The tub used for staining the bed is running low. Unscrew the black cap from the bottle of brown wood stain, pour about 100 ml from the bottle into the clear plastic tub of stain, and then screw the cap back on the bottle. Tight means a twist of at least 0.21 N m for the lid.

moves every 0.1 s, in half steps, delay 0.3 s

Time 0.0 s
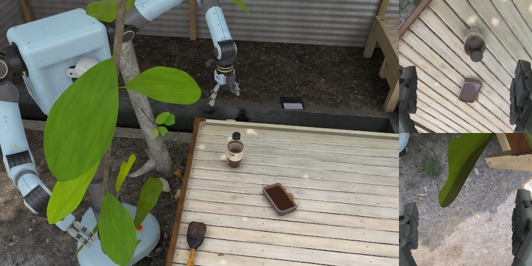C543 R399769416530595507581479445104e335742471 L522731554501600500578500563104e492634616

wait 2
L502504506499500498500
L509510511499502496500
L515516518498502491500
R498498501 L521522522497502487500
L524528519494502484500
L527534514493502479500
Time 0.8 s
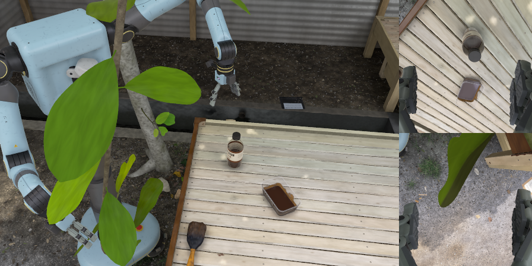C543 R400769416530595507581479445104e335742471 L524733556504600499579498562104e492638620

L529536507492500478500
L530534499491498476500
L529530491488496473500e484624537
L527526483488494473500e475636529
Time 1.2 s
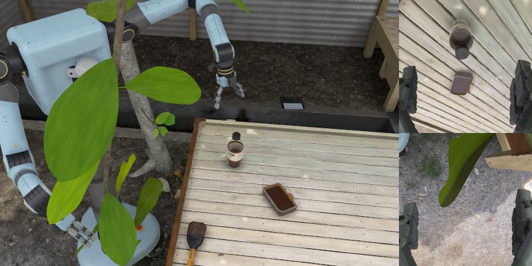C543 R399769416530595507581479445104e335742471 L529739559517598494578491561104e491656632

L522520476488492473500
L521514475490492475500
L517506473491490479500
L511504478490492485500
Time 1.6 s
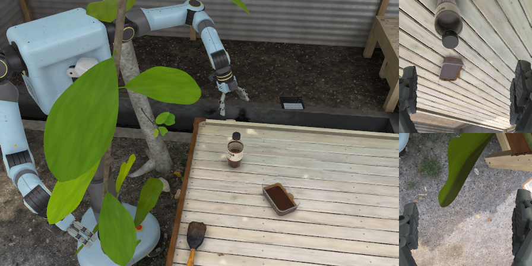C543 R399769416530595507581479445104e335742471 L535745556534593487574482565104e487681637

L505500488494494489500
hold
L502500499499500498500
L500500500
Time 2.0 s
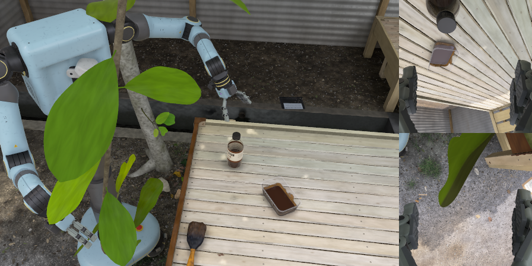C543 R399769416530595507581479445104e335742471 L538746552546587484567478571104e484694636

hold
R500500500500500500460
R511488504502504499460 L496498498497494497500
R528470505503510495460 L491498495495488494500
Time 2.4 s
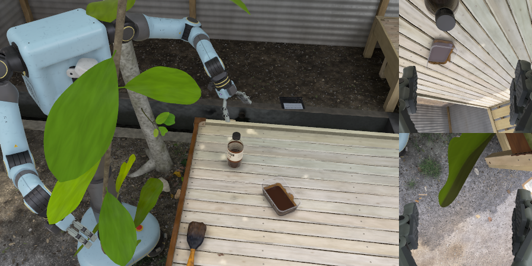C543 R399769416530595507581479445104e335742471 L538746552546587483567478571104e484694636

R547452510508516491465 L485498492492480491500
R561440511512520490500 L481498490490474488500
R571430514514522489500 L478496489489470486500
R577424514514522489500 L477496488489468483500
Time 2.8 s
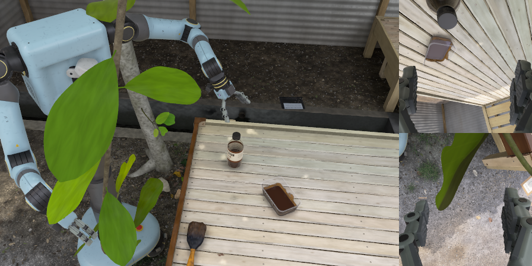C543 R405764417534594508577478440071e339741470 L536746551551585484560478577104e483699635

R580420515515522487500 L474496488489468483500
R580420515515520487500 L474496488489466483500
R578422516517520489500 L475496489489466483500
R578422516518520490500 L474496488489466483500
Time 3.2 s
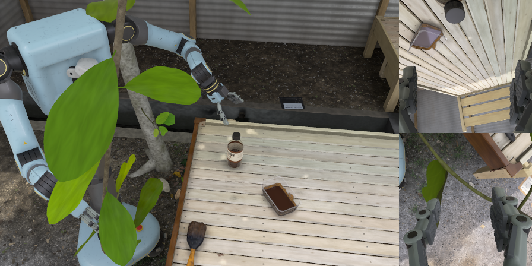C543 R421748420542590511564479426062e352735468 L532745548563577490539480590104e475717629

R580420515516518492500 L474498488489466483500
R580418515516516492500 L474496488487466482500
R580420515516516492500 L475496489487468482500
R578420516515516493500 L475496489489468483500
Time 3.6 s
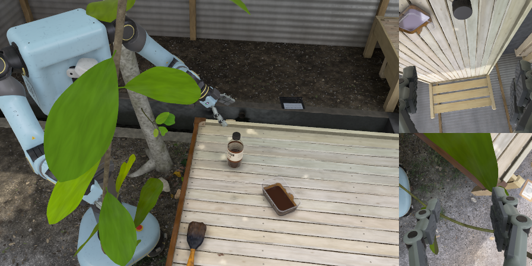C543 R437732423550585515552485416062e365726466 L526745546572569500514485598104e461738614

R578420516515514496500 L477498491490470485500
R578420516515514496500 L480498491491472486500
R580420515515512496500 L484496493493478488500
R578420516513512497500 L488496495494484489500
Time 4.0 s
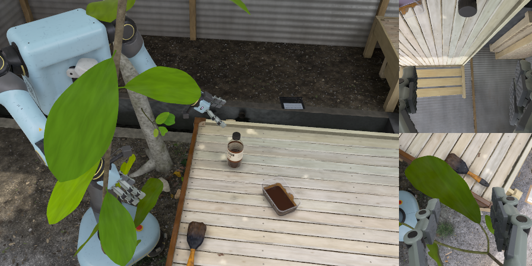C543 R454715426555581519542493409062e378713464 L521744543578561512490494599104e444750597

R577420514514512498500 L490500498495490494500
R575420516513512500500
R569428511511512501500 L498500501500498500500
R560438510508510501500
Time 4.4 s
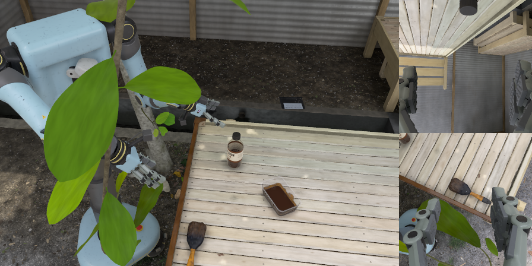C543 R471698430558578523534503406062e387695462 L518744542580556519477500597104e434752588

R548450507507508499500
R535460505504506499500
R521474503
R508488501500502500500
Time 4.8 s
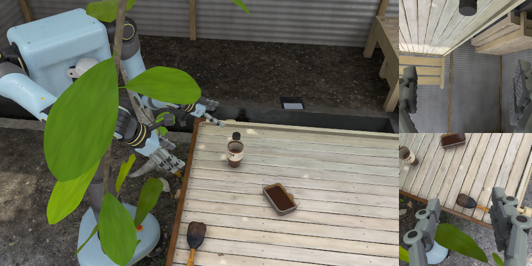C543 R484685432558578525527511404062e392674461 L518744542580556520476500597104e434752587

hold
hold
hold
hold
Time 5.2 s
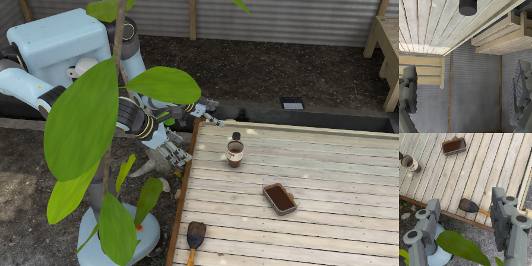C543 R487682433558578525526512404062e393666462 L518744542580556520476500597104e434752587

hold
hold
R497498500
hold
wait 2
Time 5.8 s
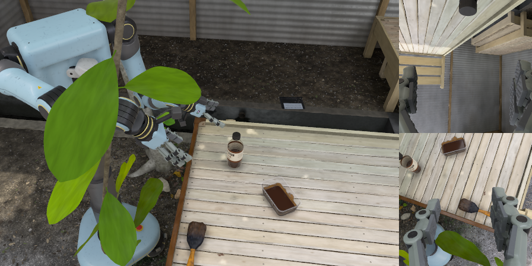C543 R486682432558578525526511404062e393667462 L518744542580556520476500597104e434752587

R500502500 L500502500
R500512500e500516500 L500510500e501510502
R498522501e500528500 L500522500e501524502
R498536501e500540500 L498534501e501538502
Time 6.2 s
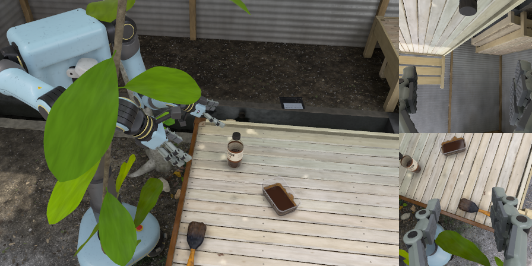C543 R486682432558578525526511404062e393667462 L518744542580556520476500597104e434752587

R501542502e500546500 L498544501e498544501
R500552500e500554500 L498552501e495546504
R498554501e500556500 L500554500e495544504
R498548501e500552500 L500548500e498542501
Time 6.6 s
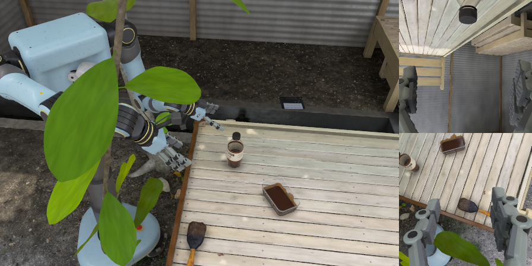C543 R486689432558577525525511404062e393675462 L518751542580556520476500597104e434759588

R500540500e500544500 L500542500e500542500
R500538500e500540500 L498538501e502542499
R500540500e500542500 L498538501e502542499
R498542501e500546500 L500542500e500542500
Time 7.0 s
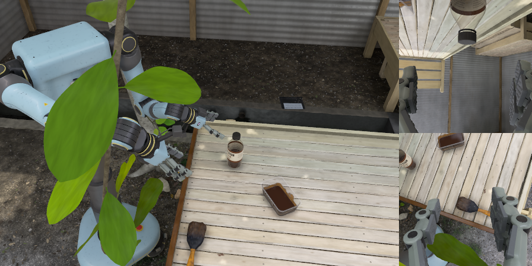C543 R486700432558577525525511404062e393685462 L519762542580556520476500597104e433768588

R498540501e500546500 L500540500e500542500
R500540500e500544500 L500540500e500542500
R500538500e502542499 L498538501e502542499
R500542500e502546499 L498544501e500544500
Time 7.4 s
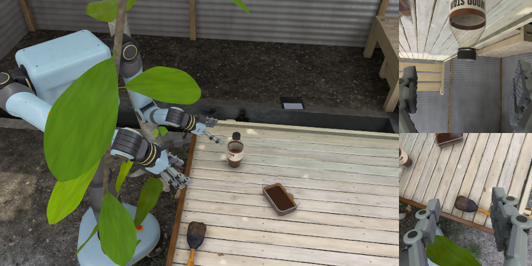C543 R486709432558577525525511404062e393695462 L519770542580556520476500597104e433777588

R498542501e502548499 L500542500e500544500
R498544501e502548499 L500542500e500542500
R500538500e502544499 L500538500e502542499
R500542500e502546499 L498542501e500544500
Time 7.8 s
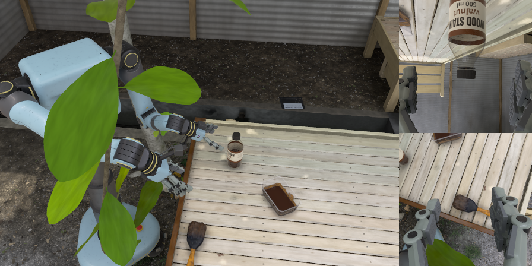C543 R486718432558577525525511404062e393704462 L518779542580556520476500597104e433786588

R498542501e502550499 L498542501e500544500
R498540501e502548499 L498538501e502544499
R498528501e500536497 L500528500e507542496
R498516501 L500518500e505528496
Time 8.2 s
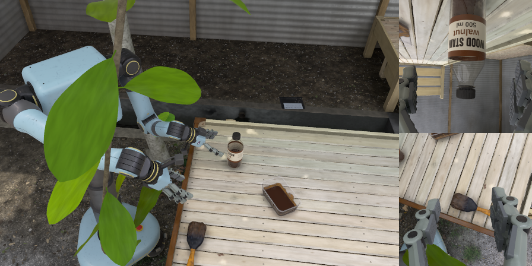C543 R486727432558577525525511404062e393714461 L518788542580556520476500597104e433795588

hold
hold
hold
hold
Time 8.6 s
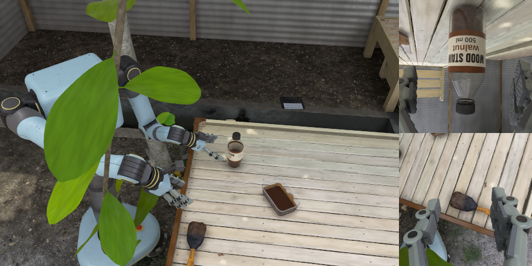C543 R486731433558578525526511404062e394719461 L519792542580556520476500597104e434801587

L500500500
L504502502
L520512509
L536526515
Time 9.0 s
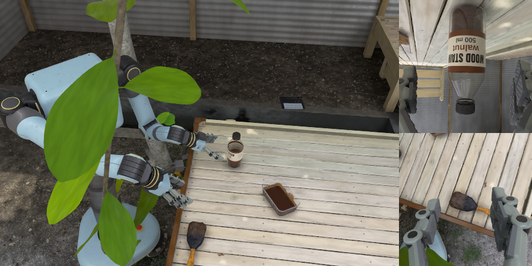C543 R486731432558578525526511404062e394719461 L519792542580556520476500597104e434801587

L551536518
L558542520
L559542518
L555540517
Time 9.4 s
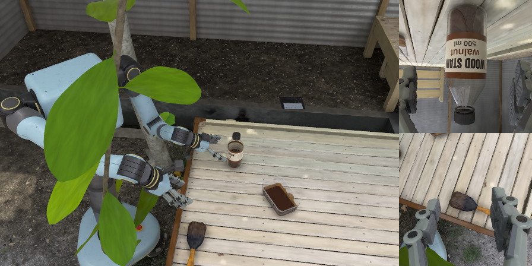C543 R486731433558578525526511404062e394719461 L525797544580556520476500597104e442799594

L548534514
L540528511
L529520507
L519512505
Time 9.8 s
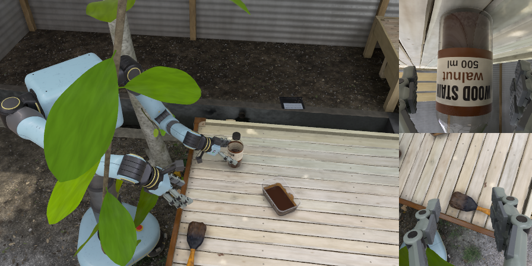C543 R486731433558578525525511404062e394719461 L537806548580556520475500597104e450795601

L510506502
hold
hold
L497498500
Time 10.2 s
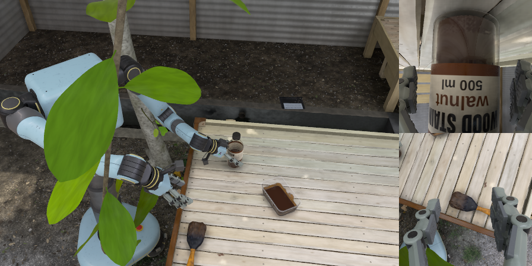C543 R486731433558578525526511404062e394719461 L542809549580556520476500597104e453794602

L498498501500500500460
hold
hold
hold
hold
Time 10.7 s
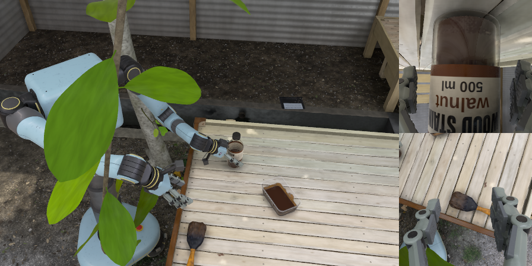C543 R486731433558578525526511404062e394719461 L542809549580556520476500597102e453794602

hold
hold
hold
L498500501
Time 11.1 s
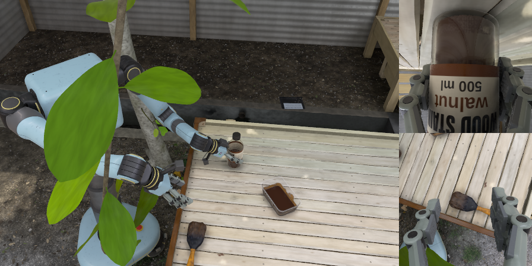C543 R486731433558578525526511404062e394719461 L542809549580556520476500597069e453794602

hold
L498500501500500500490
hold
hold
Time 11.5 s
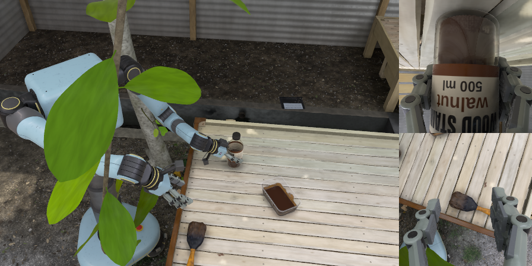C543 R486731433558578525526511404062e394719461 L542809549580556520476500597066e453794602

hold
hold
L500478500
L500456500
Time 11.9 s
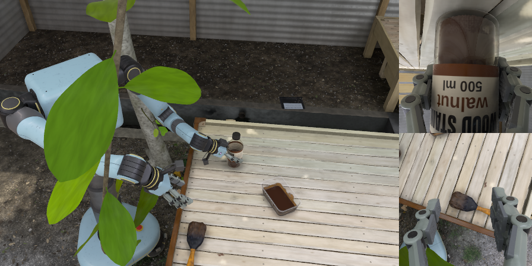C543 R486731433558578525526511404062e394719461 L542809549580556520476501597065e453794603

L500444500
L499450498
L499468498
hold
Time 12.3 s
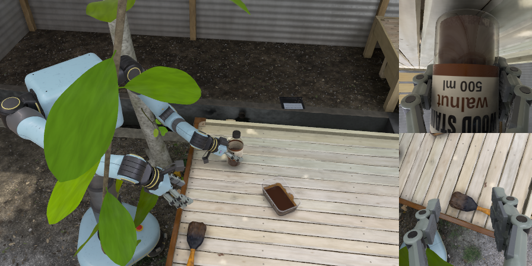C543 R486731433558578525526511404062e394719461 L542804549580557520476500597065e456792603

hold
hold
R499498498499500498500 L493492485504508499500
R500496497497498497500 L487488469507516496500
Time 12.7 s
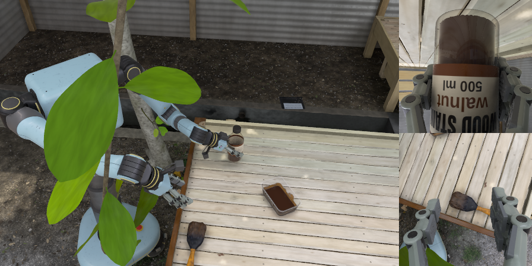C543 R486731433558578525526511404062e394719461 L542798549580556520476500597065e458792603

L483482452509522495500
L480480441512526495500
L475476432515532496500
L473474426516534494500
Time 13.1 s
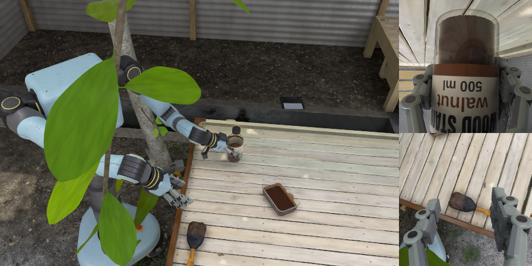C543 R487731432559577524526510404062e394719461 L541797545582555516483497599065e454794599

L475474422515536493500
L476472421513536494500
L476472421515536496500
L476472421516536494500
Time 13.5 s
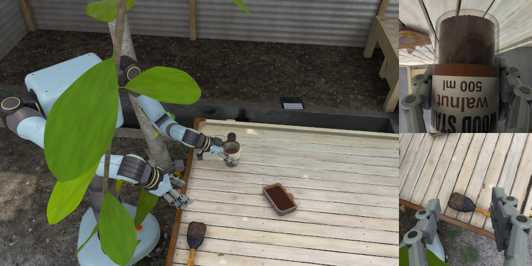C543 R487731432559577524527510404062e394719461 L536792530586551503505486599065e446798588

L476472418515536493500
L476472418515536493500
L478470417516536494500
L478472417515536496500
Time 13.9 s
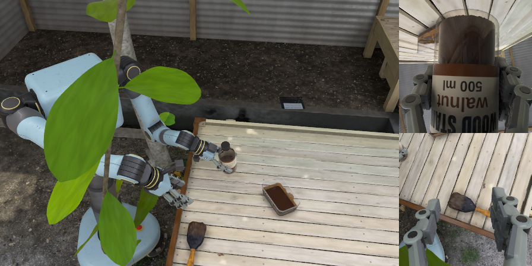C543 R487731432559577524527510404062e394719461 L531787513587548486530474592065e440799576

L478470414515536496500
L477472413516536494500
L477470413516536494500
L477472413515536496500
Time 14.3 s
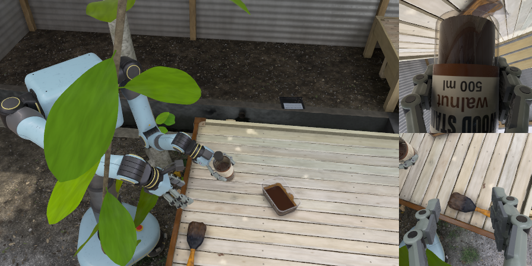C543 R487731432559577524526510404062e394719461 L526781495583547469550463578065e437797564

L477470410515536496500
L477470410516536494500
L476470408516536494500
L476470408515536496500
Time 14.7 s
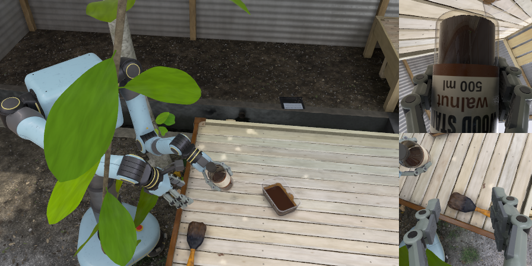C543 R487731432559577524526510404062e394719461 L522776477575548454566452558065e436793552

L476470408515536496500
L477472413515534496500
L479476424512530495500
L482480437510524497500
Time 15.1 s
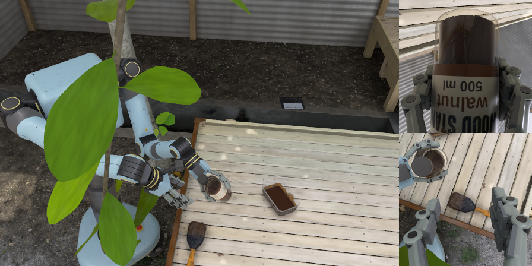C543 R487731432559577524526510404062e394719461 L517769457564551442575444534065e439785539

L487484453509518498500
L490488466504514499500
L494494484
L497498497500502500500
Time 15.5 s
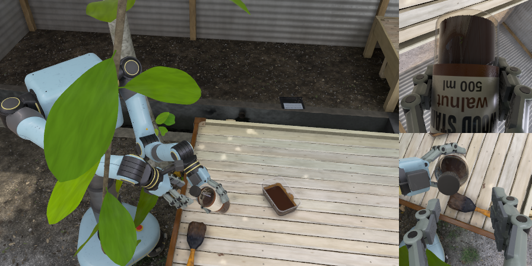C543 R487731432559577524526510404062e394719461 L513765442554555436578439513065e442777531

hold
hold
hold
hold
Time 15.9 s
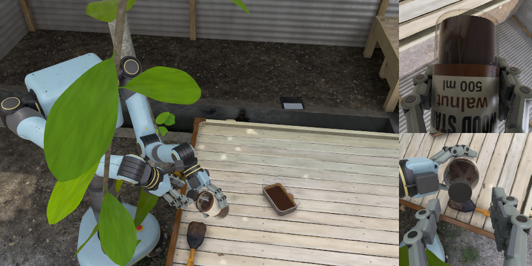C543 R487731432559577524527510404062e394719461 L512764439551555434578438508065e443776530

L498496504
hold
hold
hold
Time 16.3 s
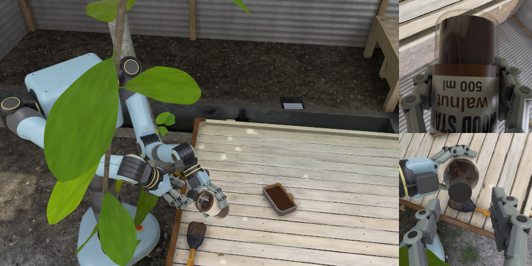C543 R487731432559577524527510404062e394719461 L512764439551555434578438508065e443776530

R507510512
R517522520
R522530523
R521528522
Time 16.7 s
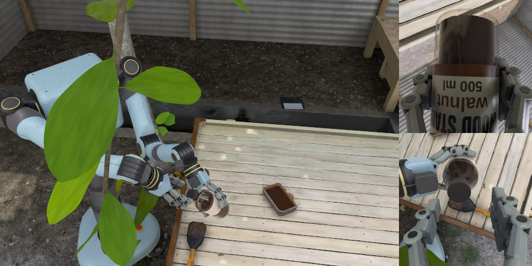C543 R487731432559577524526510404062e394719461 L512764439551555434578438508065e443776530

R518526516
R516522510
R511512507
hold
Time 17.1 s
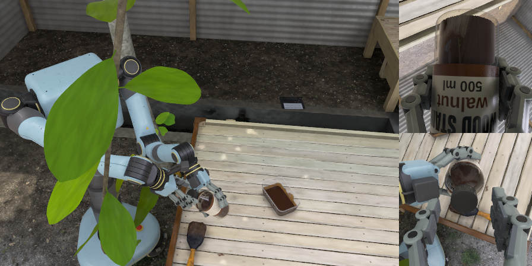C543 R491737437559577525527510404062e396722464 L512764439551555434578438508065e443776530

hold
hold
R498500501500500500460
R498500501500500500460
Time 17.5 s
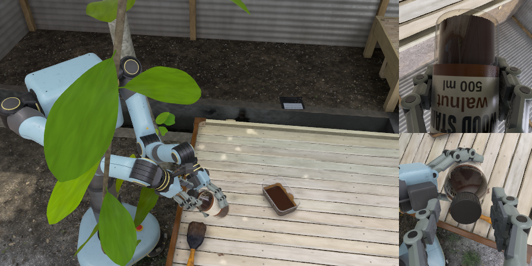C543 R493739437559577524527510404062e396721465 L512764439551555434578438508065e443776530

R498498501500500500460
R498498501500500500466
hold
hold
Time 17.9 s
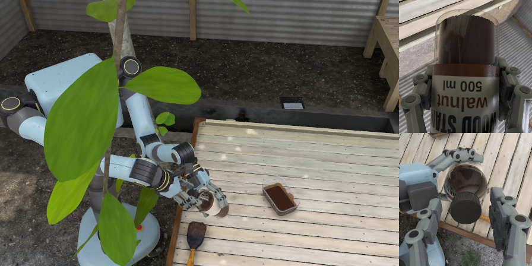C543 R493740437559577524527510404048e396721465 L512764439551555434578438508065e443776530

R498498501
hold
hold
hold
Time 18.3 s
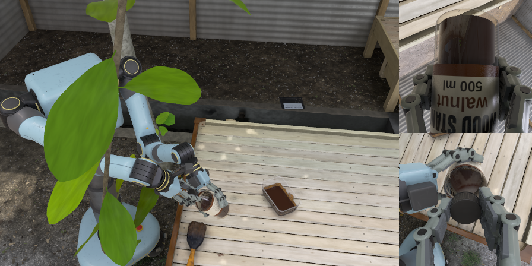C543 R493740437559577524526510404032e396721465 L512764439551555434578438508065e443776530

R498498501492490496500
R498498501484476493500
R497498503469460487500 L498498501503502500500
R497498503458444483500
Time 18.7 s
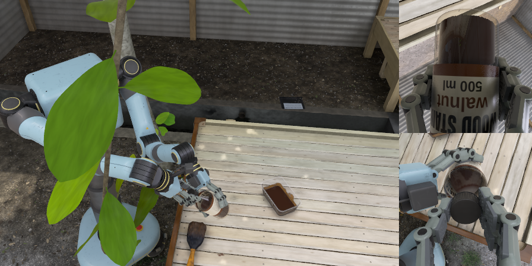C543 R493739437559577524527510404032e396721465 L512764439551555434578438509065e442776530

R497498503448430478500
R498498501440420475500
R498498501437416474500
R498498501437416474500
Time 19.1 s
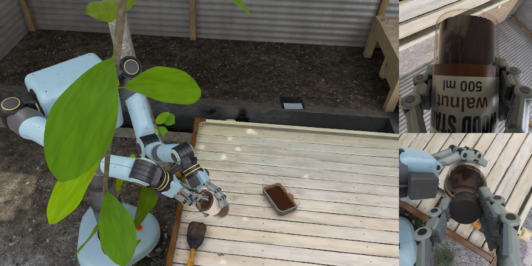C543 R493739437559577525555484418032e396721465 L512764439551555434578438508065e443776530

R497496503436418473500
R497498503436416473500
R497498503437416474500
R498498501437416474500
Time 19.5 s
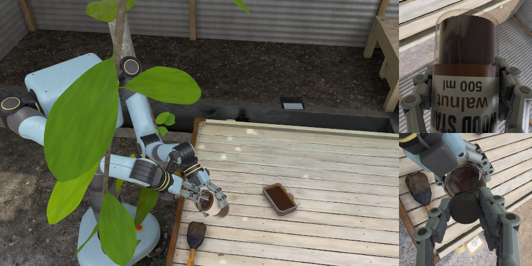C543 R493739437559577525581446478032e396720465 L512764439550556434578438508065e443776530

R497498500436416473500
R496498501436416473500
R496498501436418473500
R498498501437418474500
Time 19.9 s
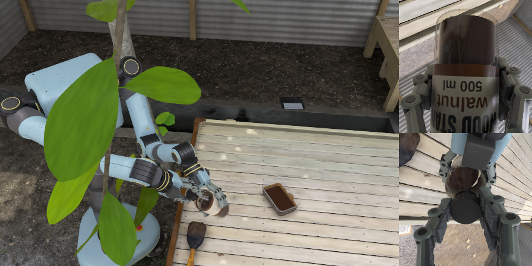C543 R493739437558577525560438551032e396720464 L512764439550555434578438508065e443776530

R498498501437416474500
R498498501436416473500 L500498500
R496498501436416473500
R497498503436416473500
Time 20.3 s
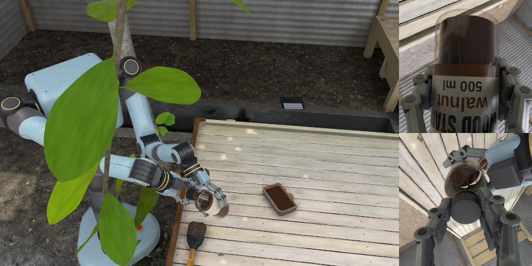C543 R493739437558578525504466594032e396719464 L512764439551555434578438508065e443776530

R498498501436416473500
R498498501437416474500
R498498501437418474500
R497496503436418473500
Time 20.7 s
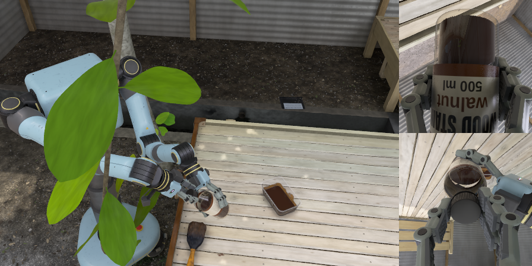C543 R493739437558578524445515582032e396720465 L512764439551555434578438508065e443776530

R497496503436416473500
R496496501439418473500
R497496500447428477500
R496496501458444483500
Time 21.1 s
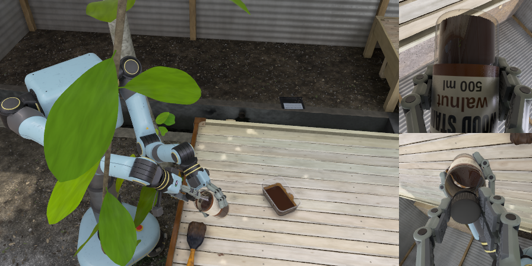C543 R493739437558578524419554523032e396721465 L512764439551555434578438508065e443776530

R494492499475468489500
R494492499
hold
R497496500500500500500
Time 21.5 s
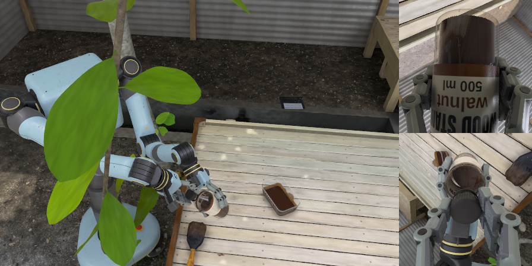C543 R492738437558578524431563465032e396722465 L512764439550556434578438508065e443776530

hold
hold
R486482496
R474466490
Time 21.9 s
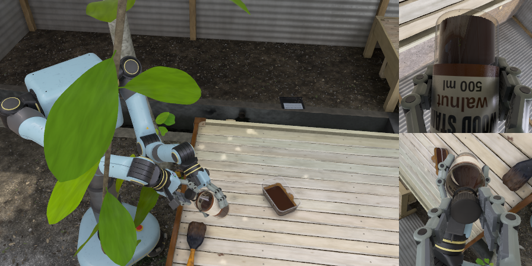C543 R492738437559577524432563463032e396722464 L512764439551556434578438508065e443776530

R470460489 L504498507500498500500
R472466492 L510502515500496500500
R483478496 L522508526502494499500
L532510536502492499500
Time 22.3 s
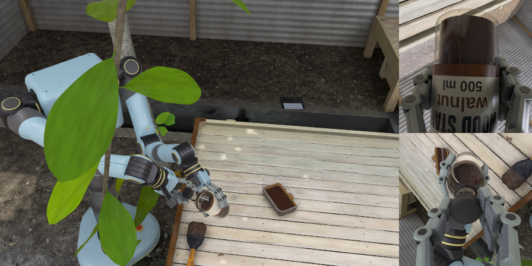C543 R488733435559577524432563463032e395722463 L512764439550556434578438508065e443776530

L546516550503486500500
L558522561504482499500
L568526573506480498500
L575524581506480498500
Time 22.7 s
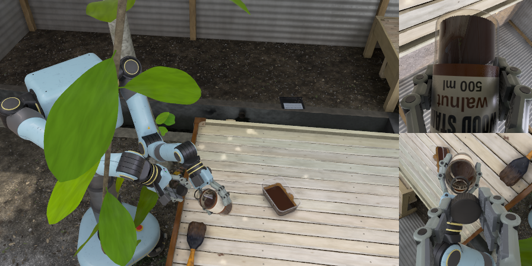C543 R486730434559577524432563463032e394722462 L518766445554556437578438511065e447778534

L579526585507478499500
L579526585507476499500
L576526585506476498500
L576524585506476498500
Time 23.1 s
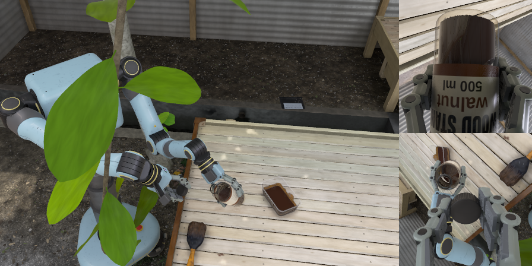C543 R486730434559577524432563463032e394722462 L533772460562558448575437520065e456781544

L576524585507476499500
L577522587507476499500
L577520587509476498500
L576518588507476496500
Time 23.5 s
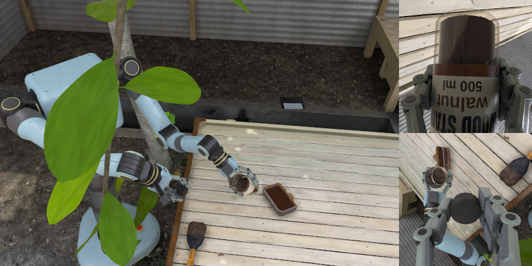C543 R486730434559577524432563463032e394722462 L550778477571560462570436530065e465781554

L576516588506476498500
L576516588507474499500
L576514585507474499500
L575518584507476499500
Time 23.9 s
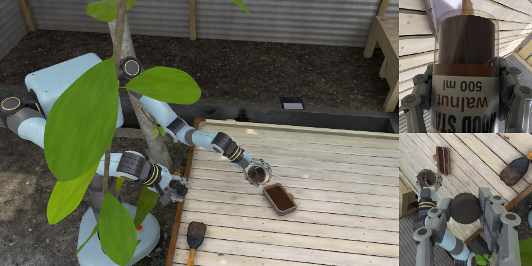C543 R486730434559577524432563463032e394722462 L566783496576560477564433538065e473779563

L572532581506476498500
L565546576507478496500
L551546564513482497500
L537534550519486495500
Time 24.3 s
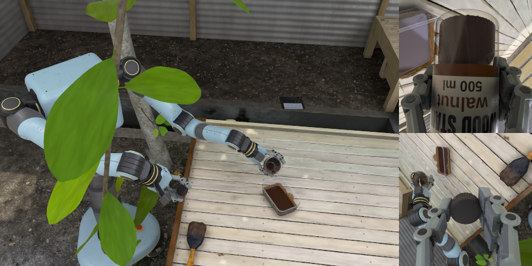C543 R486730434559577524432563463032e394722462 L583787513579561494556431546065e480773568

L519520536526492494500
L505512522530498493500
L499502514529500494500
L499494508525500495500
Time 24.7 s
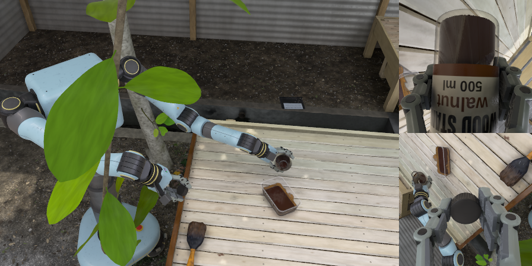C543 R486730434559577524432563463032e394722462 L594796526581558510548425545065e483770566

L499488506520500496500
L498492504513500497500
hold
hold
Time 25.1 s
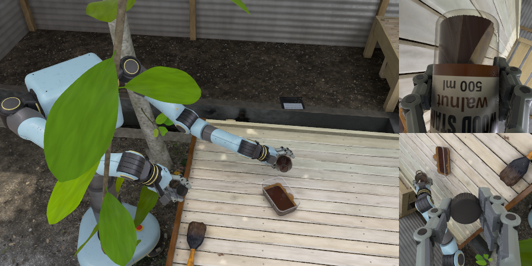C543 R486730434559577524432563463032e394722462 L595797530583552521545416530065e482770563

hold
hold
L497496500
hold
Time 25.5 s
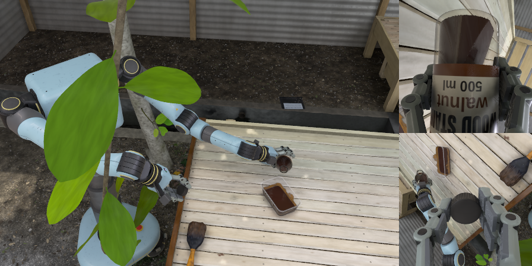C543 R486730434559577524432563463032e394722462 L595796530583550523544414526065e481770563

L497496500
hold
hold
L501494502509500498500
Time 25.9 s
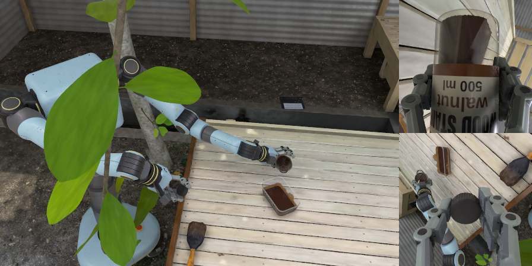C543 R486730434559577524432563463032e394722462 L594796530583550523544414526065e481770563

L505492503519500497500
L505502506526500494500
L504512507530500493500
L502514506533500493500
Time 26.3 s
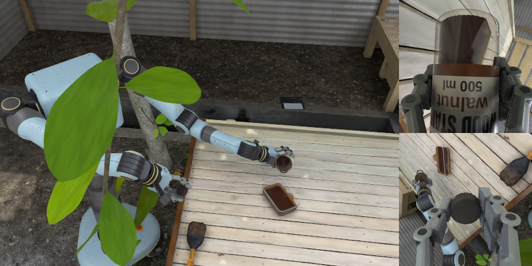C543 R486730434559577524432563463032e394722462 L595796530584548525543413523065e482769561

L500506503530500493500
L497494500526502494500
L496488498522502495500
L498488501513500497500
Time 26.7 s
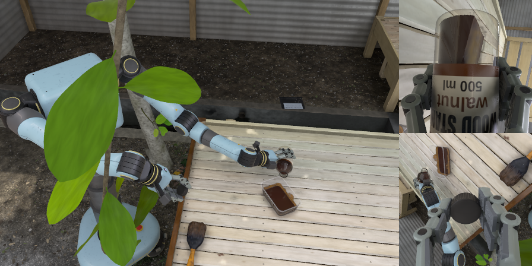C543 R486730434559577524432563463032e394722462 L596798531586537535539408503065e481766555

hold
L500498500
L500498500503500500500
L497496500
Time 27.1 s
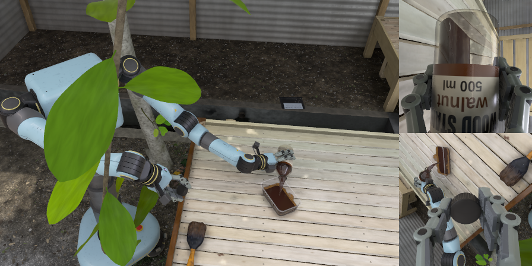C543 R486730434559577524432563463032e394722462 L596797531587530539536407490065e481765553

L497496500
hold
L500496500502500499500
hold
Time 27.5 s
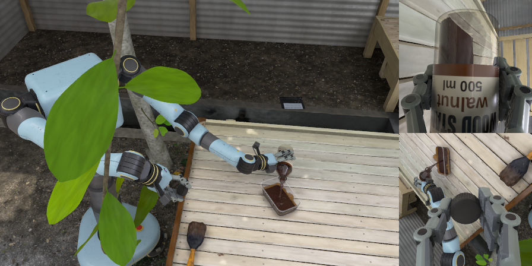C543 R486730434559577524432563463032e394722462 L596797531587529539536407489065e481765553

hold
L497496500500500500500
L498496501503500500500
hold
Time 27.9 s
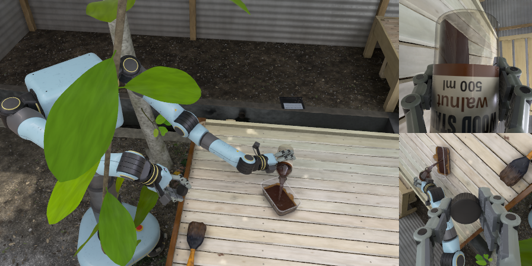C543 R486730434559577524432563463032e394722462 L596796531587528540536407488065e481764552

hold
L497496500502500499500
hold
hold
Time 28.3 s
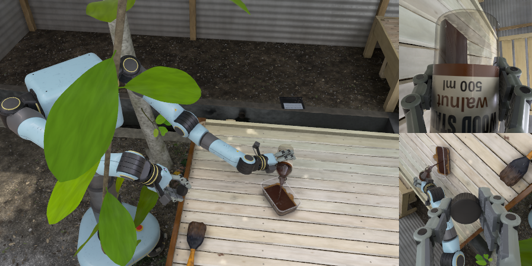C543 R486730434559577524432563463032e394722462 L596796531587528540536408487065e481764552

L500498500502500499500
L500498500503500500500
L499496498
L497496500
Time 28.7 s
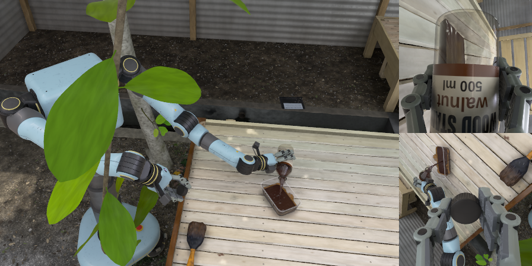C543 R486730434559577524432563463032e394722462 L596796531587527540535407486065e481764552

hold
L498504501493500501500
L500508503483500504500
L500512503475500505500
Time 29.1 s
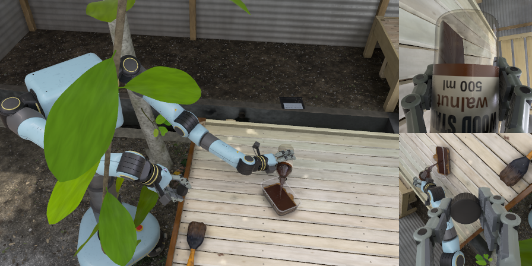C543 R486730434559577524432563463032e394722462 L596796531587527541535408485065e481763552

L500510503471500506500
L498500501471500506500
L499484498471500506500
L498480494470500507500
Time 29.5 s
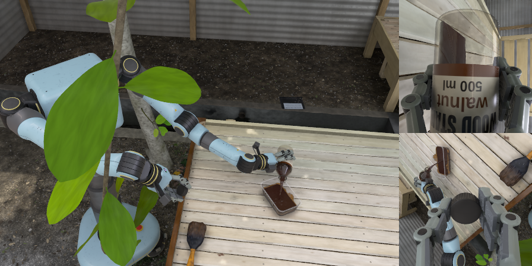C543 R486730434559577524432563463032e394722462 L596798531586534537538408497065e481766555

L498482494471500506500
L498492494477500504500
L497500497484500503500
L499502498491500502500
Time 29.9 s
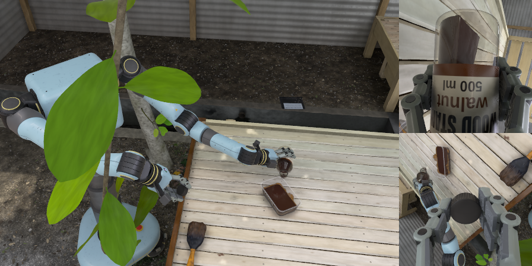C543 R486730434559577524432563463032e394722462 L596796530584546528543411517065e482768560

hold
hold
hold
hold
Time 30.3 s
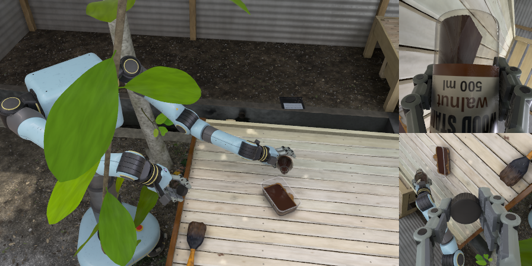C543 R486730434559577524432563463032e394722462 L595796529584550523544414526065e482769562

hold
hold
hold
hold
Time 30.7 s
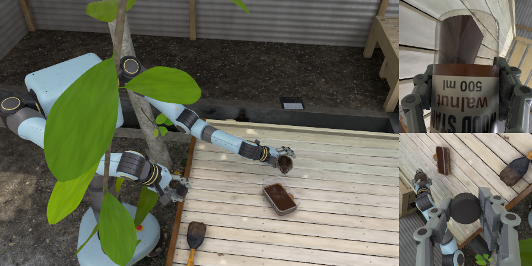C543 R486730434559577524432563463032e394722462 L596796529584550523544414526065e482769562

hold
hold
L497500497493500501500
L498504494485500504500
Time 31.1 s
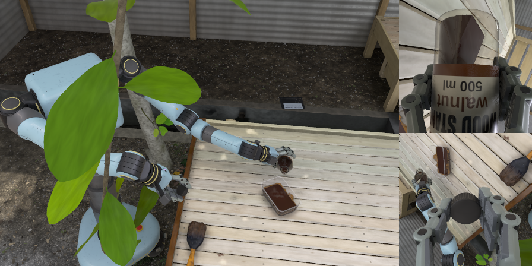C543 R486730434559577524432563463032e394722462 L596796529584550523544414526065e482769562

L496506493478500505500
L495508488474500506500
L494502484470500507500
L492486478468500506500
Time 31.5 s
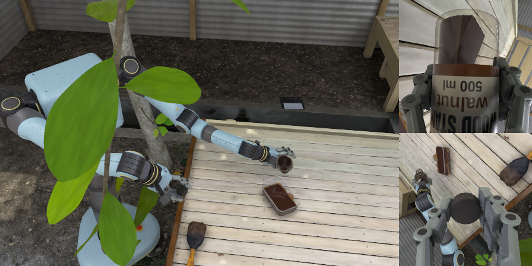C543 R486730434559577524432563463032e394722462 L595797528583553519546417532065e482769563

L473464465475506505500
L452446446487514503500
L438442435494520502500
L432450427496522501500
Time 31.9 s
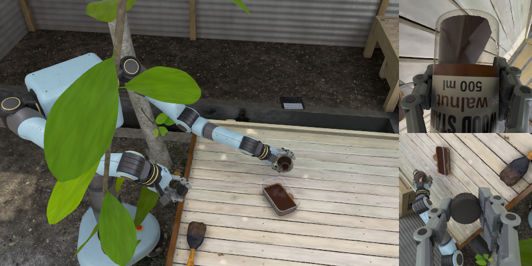C543 R486730434559577524432563463032e394722462 L594796524580559507549428548065e483770567

L428466422493524501500
L425478419493524501500
L422484419494524502500
L424482418496524501500
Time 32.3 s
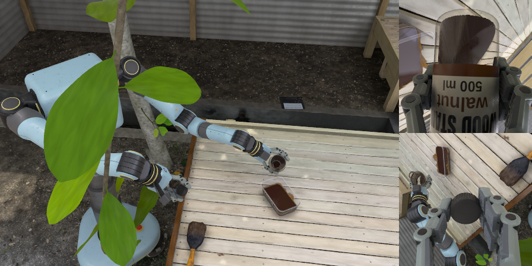C543 R486730434559577524432563463032e394722462 L581786510579560492557431545065e478775566

L424480418496524501500
L422480419493524501500
L422476419493522501500
L422476419494522502500
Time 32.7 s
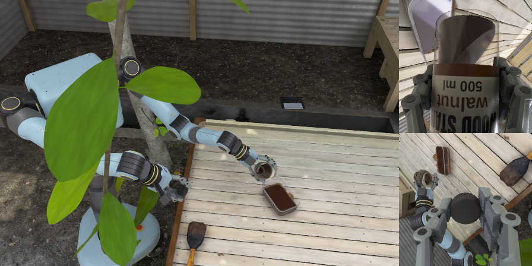C543 R486730434559577524432563463032e394722462 L565782494576560476565433537065e471779560

L424472418496522501500
L424474420494524499500
L425472422493522501500
L423470423494522502500
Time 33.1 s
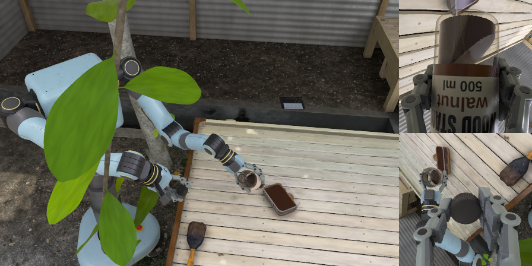C543 R486730434559577524432563463032e394722462 L549777477570560462571436529065e462781551

L424468420494522502500
L425468422493522501500
L427472428494520499500
L434474436496518501500
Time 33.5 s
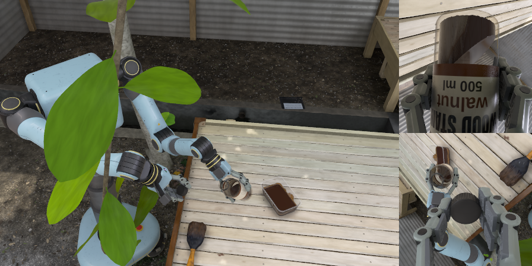C543 R486730434559577524432563463032e394722462 L533772460563559449575437520065e453780541

L444476445496516501500
L455480455496514501500
L466486468497510500500
L476490481498506501500
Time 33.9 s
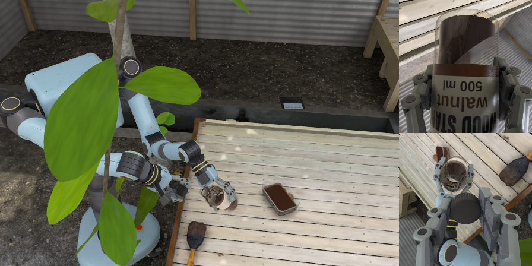C543 R486730434559577524432563463032e394722462 L518766445555557439578438512065e445777532

L487494490
L496496498
hold
hold
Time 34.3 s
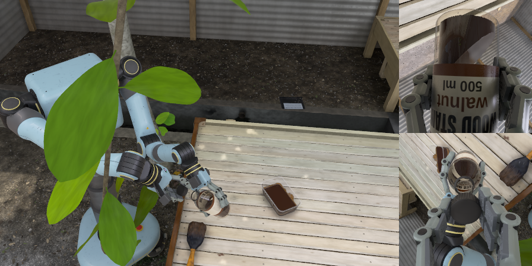C543 R486730434559577524432563463032e394722462 L512764439551556434579439508065e443776530

hold
hold
hold
hold
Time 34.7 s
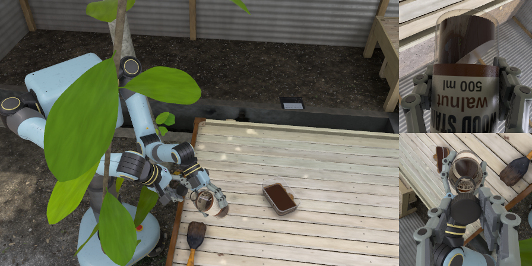C543 R486730434559577524432563463032e394722462 L512764439550556434579439508065e443776530

hold
R509512505
R520526509
R523530512
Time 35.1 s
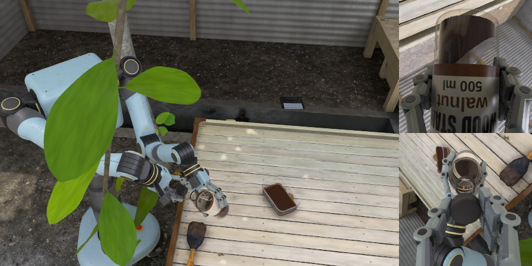C543 R486730434559577524432563463032e394722462 L512764439550556434579439508065e443776530

R519526510
R515520508 L498498501
R512516505
R511514504
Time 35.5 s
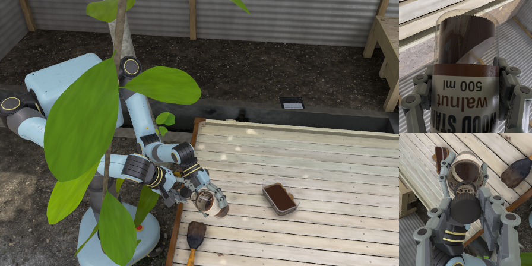C543 R490735436559577524432563463032e395722464 L512764439550556434579439508065e443776530

R509512505501502502500
R506510508509512505500 L497492500497502497500
R504508507519524507500 L494490499
R504508507534542513500
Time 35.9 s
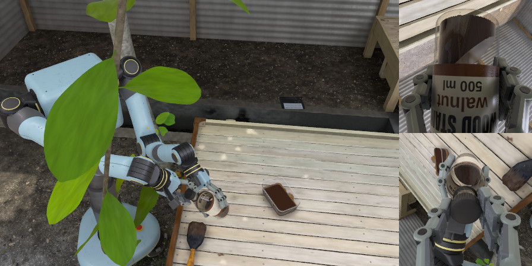C543 R492738436559577524432563463032e396721464 L513765439551557435579439508065e443776530

R501506504547558519500
R498500501556574524500
R500500503564582527500
R500500503567586528500
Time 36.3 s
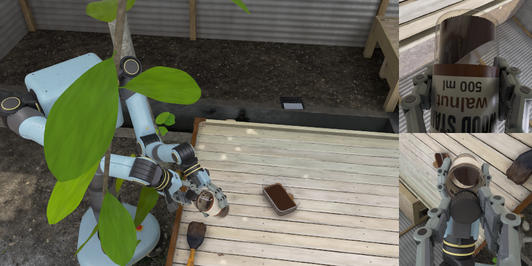C543 R493739437558578524422562491032e396721465 L512764439551556434579439508065e443776530

R500500503567586528500
R500500503567586528500
R500498503567588528500
R500500503567588528500
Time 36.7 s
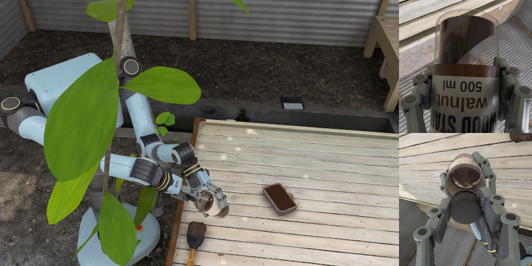C543 R493739437558578524429535561032e396720465 L512764439551556434578438508065e443776530

R500500503567586528500
R500500503567586528500
R498500501567588528500
R500500503567588528500
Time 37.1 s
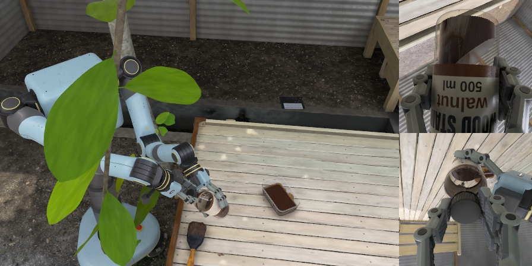C543 R493739437558578524480485597032e396719465 L512764439551555434578438508065e443776530

R500500503567588528500
R500498503567588528500
R500500503566586526500
R500500503566586526500
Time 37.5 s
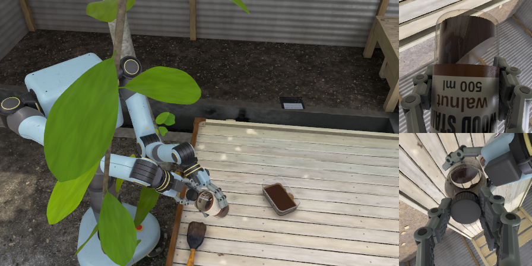C543 R493739437558578525544445571032e396719464 L512764439550555434578438508065e443776530

R500500503567588528500
R500500503567588528500
R501500502567588528500
R501500502565588529500
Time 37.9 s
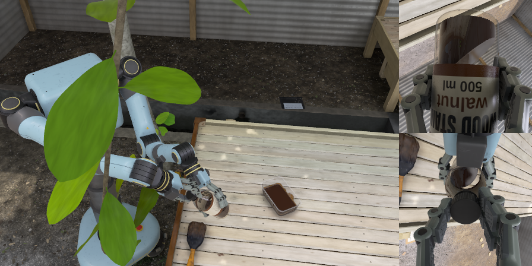C543 R493740437558577525580440500032e396720464 L512764439550555433578438508065e443776530

R501498502564584527500
R500498503555572522500
R500500503544560518500
R500500503533546514500
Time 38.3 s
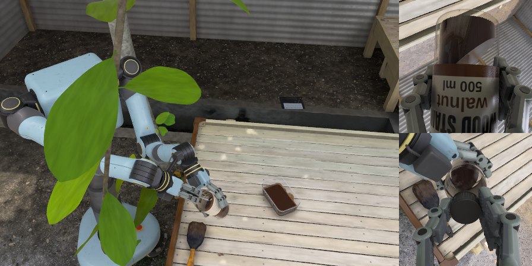C543 R493740437558577525565473429032e396720464 L512764439550555434579439508065e443776530

R500500503526534512500
R501500502516520507500
hold
R498498501
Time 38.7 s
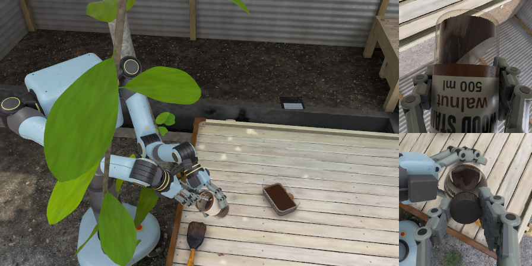C543 R493740437559577524534504406032e396721465 L512764439549556433579439507065e443776530

hold
hold
R500500503501504502529
hold
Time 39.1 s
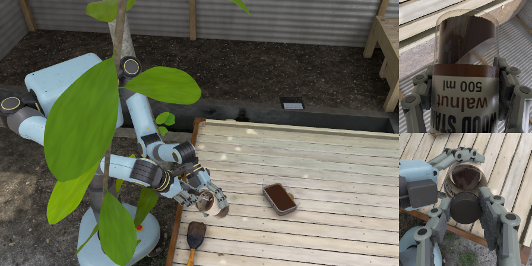C543 R493740437559577525529508405032e396721465 L512764439549556434579439506065e444776530

hold
hold
hold
hold
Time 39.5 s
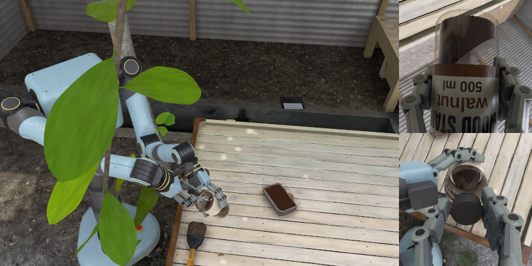C543 R493740438559577524528509404052e396721465 L512764439551556434578438508065e442776530

hold
hold
hold
hold
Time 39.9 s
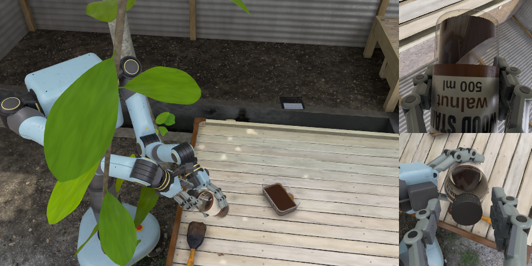C543 R493740438559577524527509404062e396721465 L512764439551556434578438508065e443776530

R497496500
R486482496
R474466490 L500498503
R469458487 L500498510498496501500
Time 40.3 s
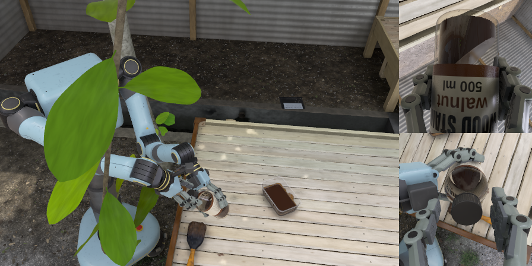C543 R493740438559577524527509404062e396721465 L512764439551556434578438508065e443776530

R466456487 L502502522496492501500
R470460489 L507506536496488501500
R475468492 L511512551494484502500
R487480497 L517514564490478503500
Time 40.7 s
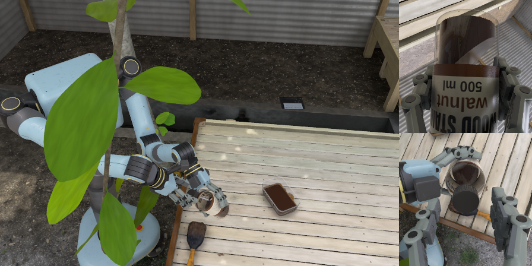C543 R488733435559577524527509404062e395722463 L513764440552555435578439510065e442777531

L519520576488474505500
L522524589487470506500
L524524595485466504500
L522524596485464504500
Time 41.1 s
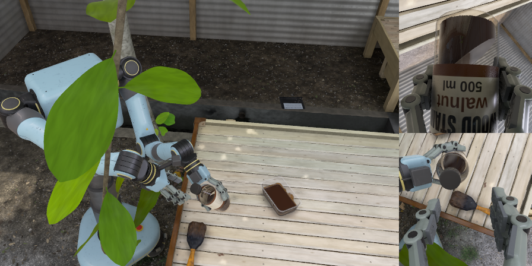C543 R484728434559577524527509404062e394721461 L515767451559552438577442524065e440784539

L521524594484464506500
L523526593484464506500
L523526593485464504500
L523524593487464506500
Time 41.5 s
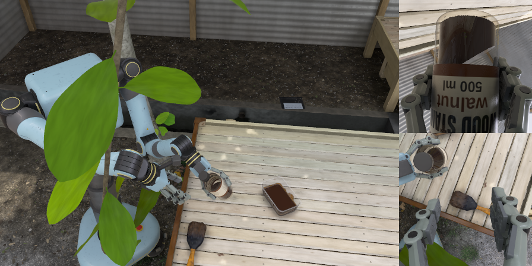C543 R484728434559577524527509404062e394721461 L520772470570549448571448548065e438792551

L521524591485464507500
L523524590484464506500
L523524590485464504500
L522524589485464504500
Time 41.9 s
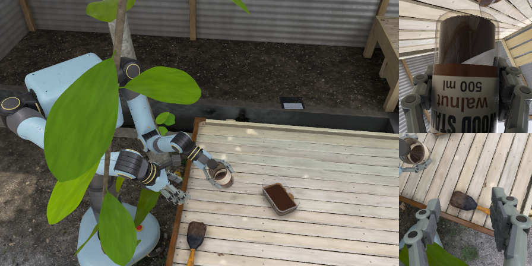C543 R484728434559577524528509404062e394721461 L525778490580547462558458570065e439797564

L520524587484464506500
L522524586485464507500
L523522585487464506500
L523522585487464506500
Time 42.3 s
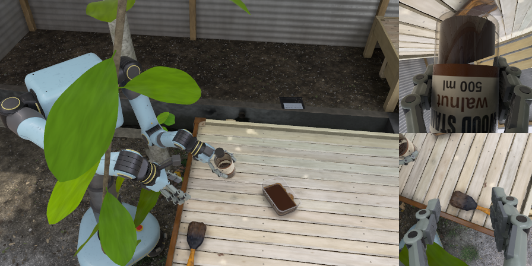C543 R484728434559577524527509404062e394721461 L530783508585547477540469586065e442799578

L523524585484464506500
L524522582484466506500
L524524582487466506500
L524528579487464506500
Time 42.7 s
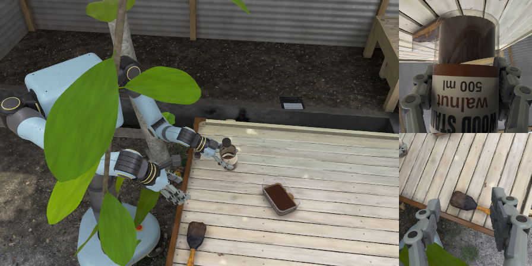C543 R484728434559577524527509404062e394721461 L535788525587549494518481597065e448797591

L522534573484464506500
L516542557487468506500
L510550541488474505500
L504550520493482504500
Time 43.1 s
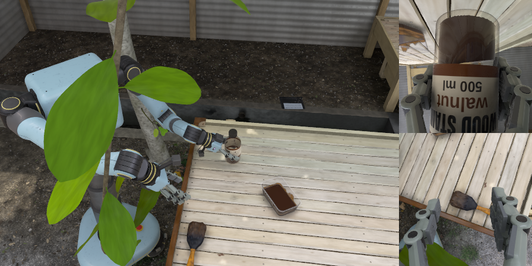C543 R484728434559577524527509404062e394721461 L540794542585553510493493600065e456793603

L499546506496490501500
L496536498
L497524497
L497510500
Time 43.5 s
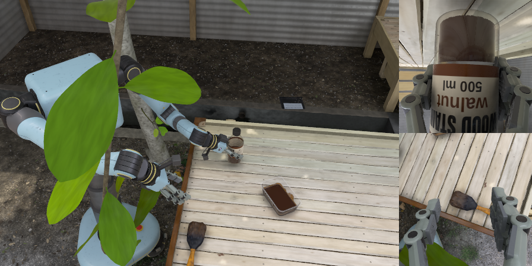C543 R484728434559577524527509404062e394721461 L542805549580556519477500597065e454793603

L498502501
hold
hold
L500502500501500502534
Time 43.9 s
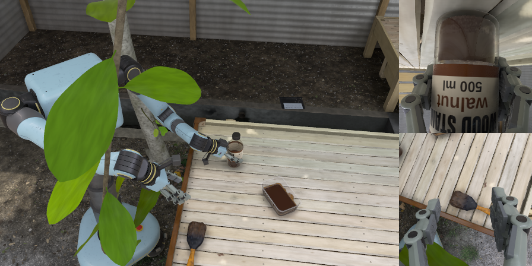C543 R484728434559577524527509404062e394721461 L542809549581556519476501597065e453794603

hold
hold
L498498501
hold
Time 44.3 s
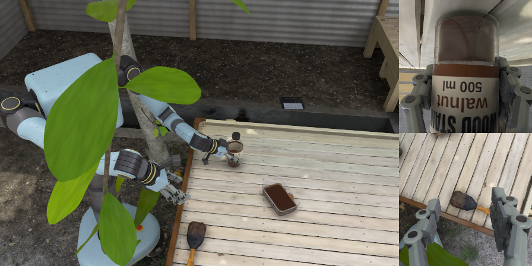C543 R484728434559577524527509404062e394721461 L542809549580557520476500597077e453794603

hold
hold
hold
hold
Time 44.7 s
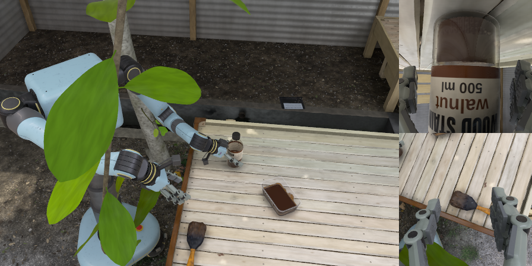C543 R484728434559577524527509404062e394721461 L542809549580557520476500597104e453794603

hold
L493494498
L481486495
L468476493
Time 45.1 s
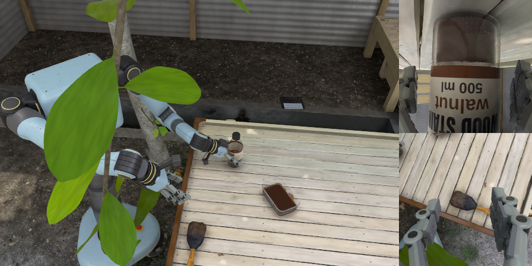C543 R484728434559577524527509404062e394721461 L542809549580557520476500597104e453794603

L455468490
L447462487
L439456486
L438454484
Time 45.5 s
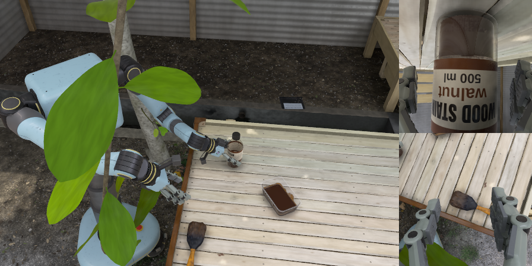C543 R484728434559577524527509404062e394721461 L537806548580557519476500597104e450795601

L443458485
L453464487
L461472491
L475482495
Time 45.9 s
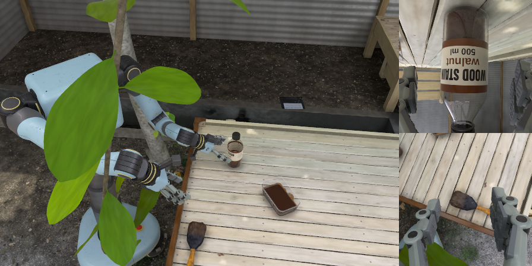C543 R484728434559577524527509404062e394721461 L525797545580557519477500597104e440799594

L489492499
hold
L500500500
hold
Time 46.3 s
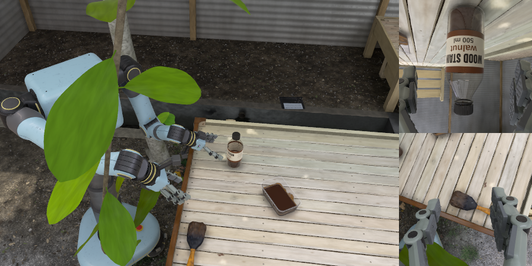C543 R484728434559577524527509404062e394721461 L518792543580557519476500597104e434801589

hold
hold
hold
hold
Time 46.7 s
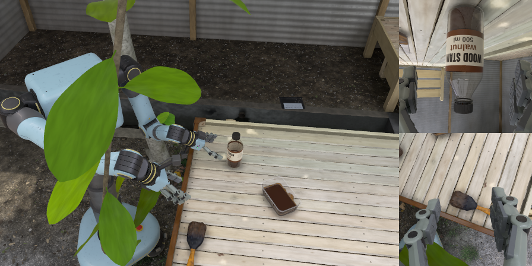C543 R484728434559577524527509404062e394721461 L518792543580557520476500597104e434801589

hold
hold
hold
hold
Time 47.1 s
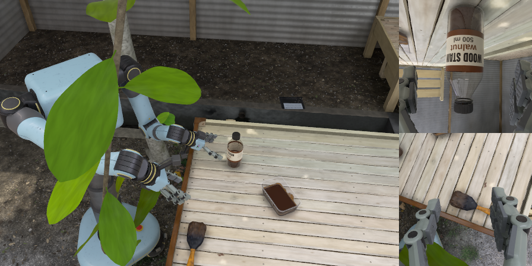C543 R484728434559577524527509404062e394721461 L518792543580557520476500597104e434801589

hold
hold
hold
hold
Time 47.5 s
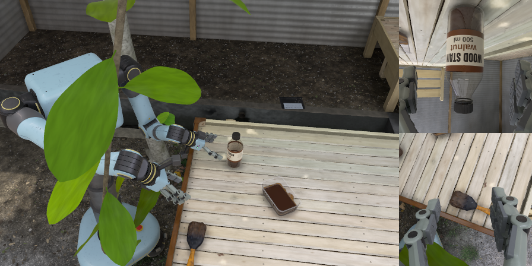C543 R484728434559577524527509404062e394721461 L518792543580557520476500597104e434801589

hold
hold
hold
hold
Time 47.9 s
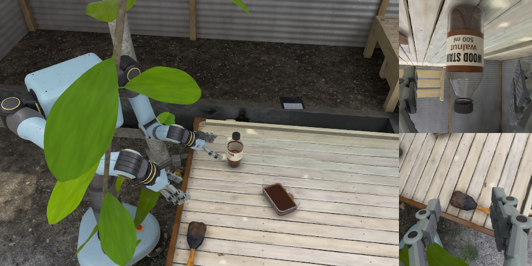C543 R484728434559577524527509404062e394721461 L518792543580557520476500597104e434801589

done
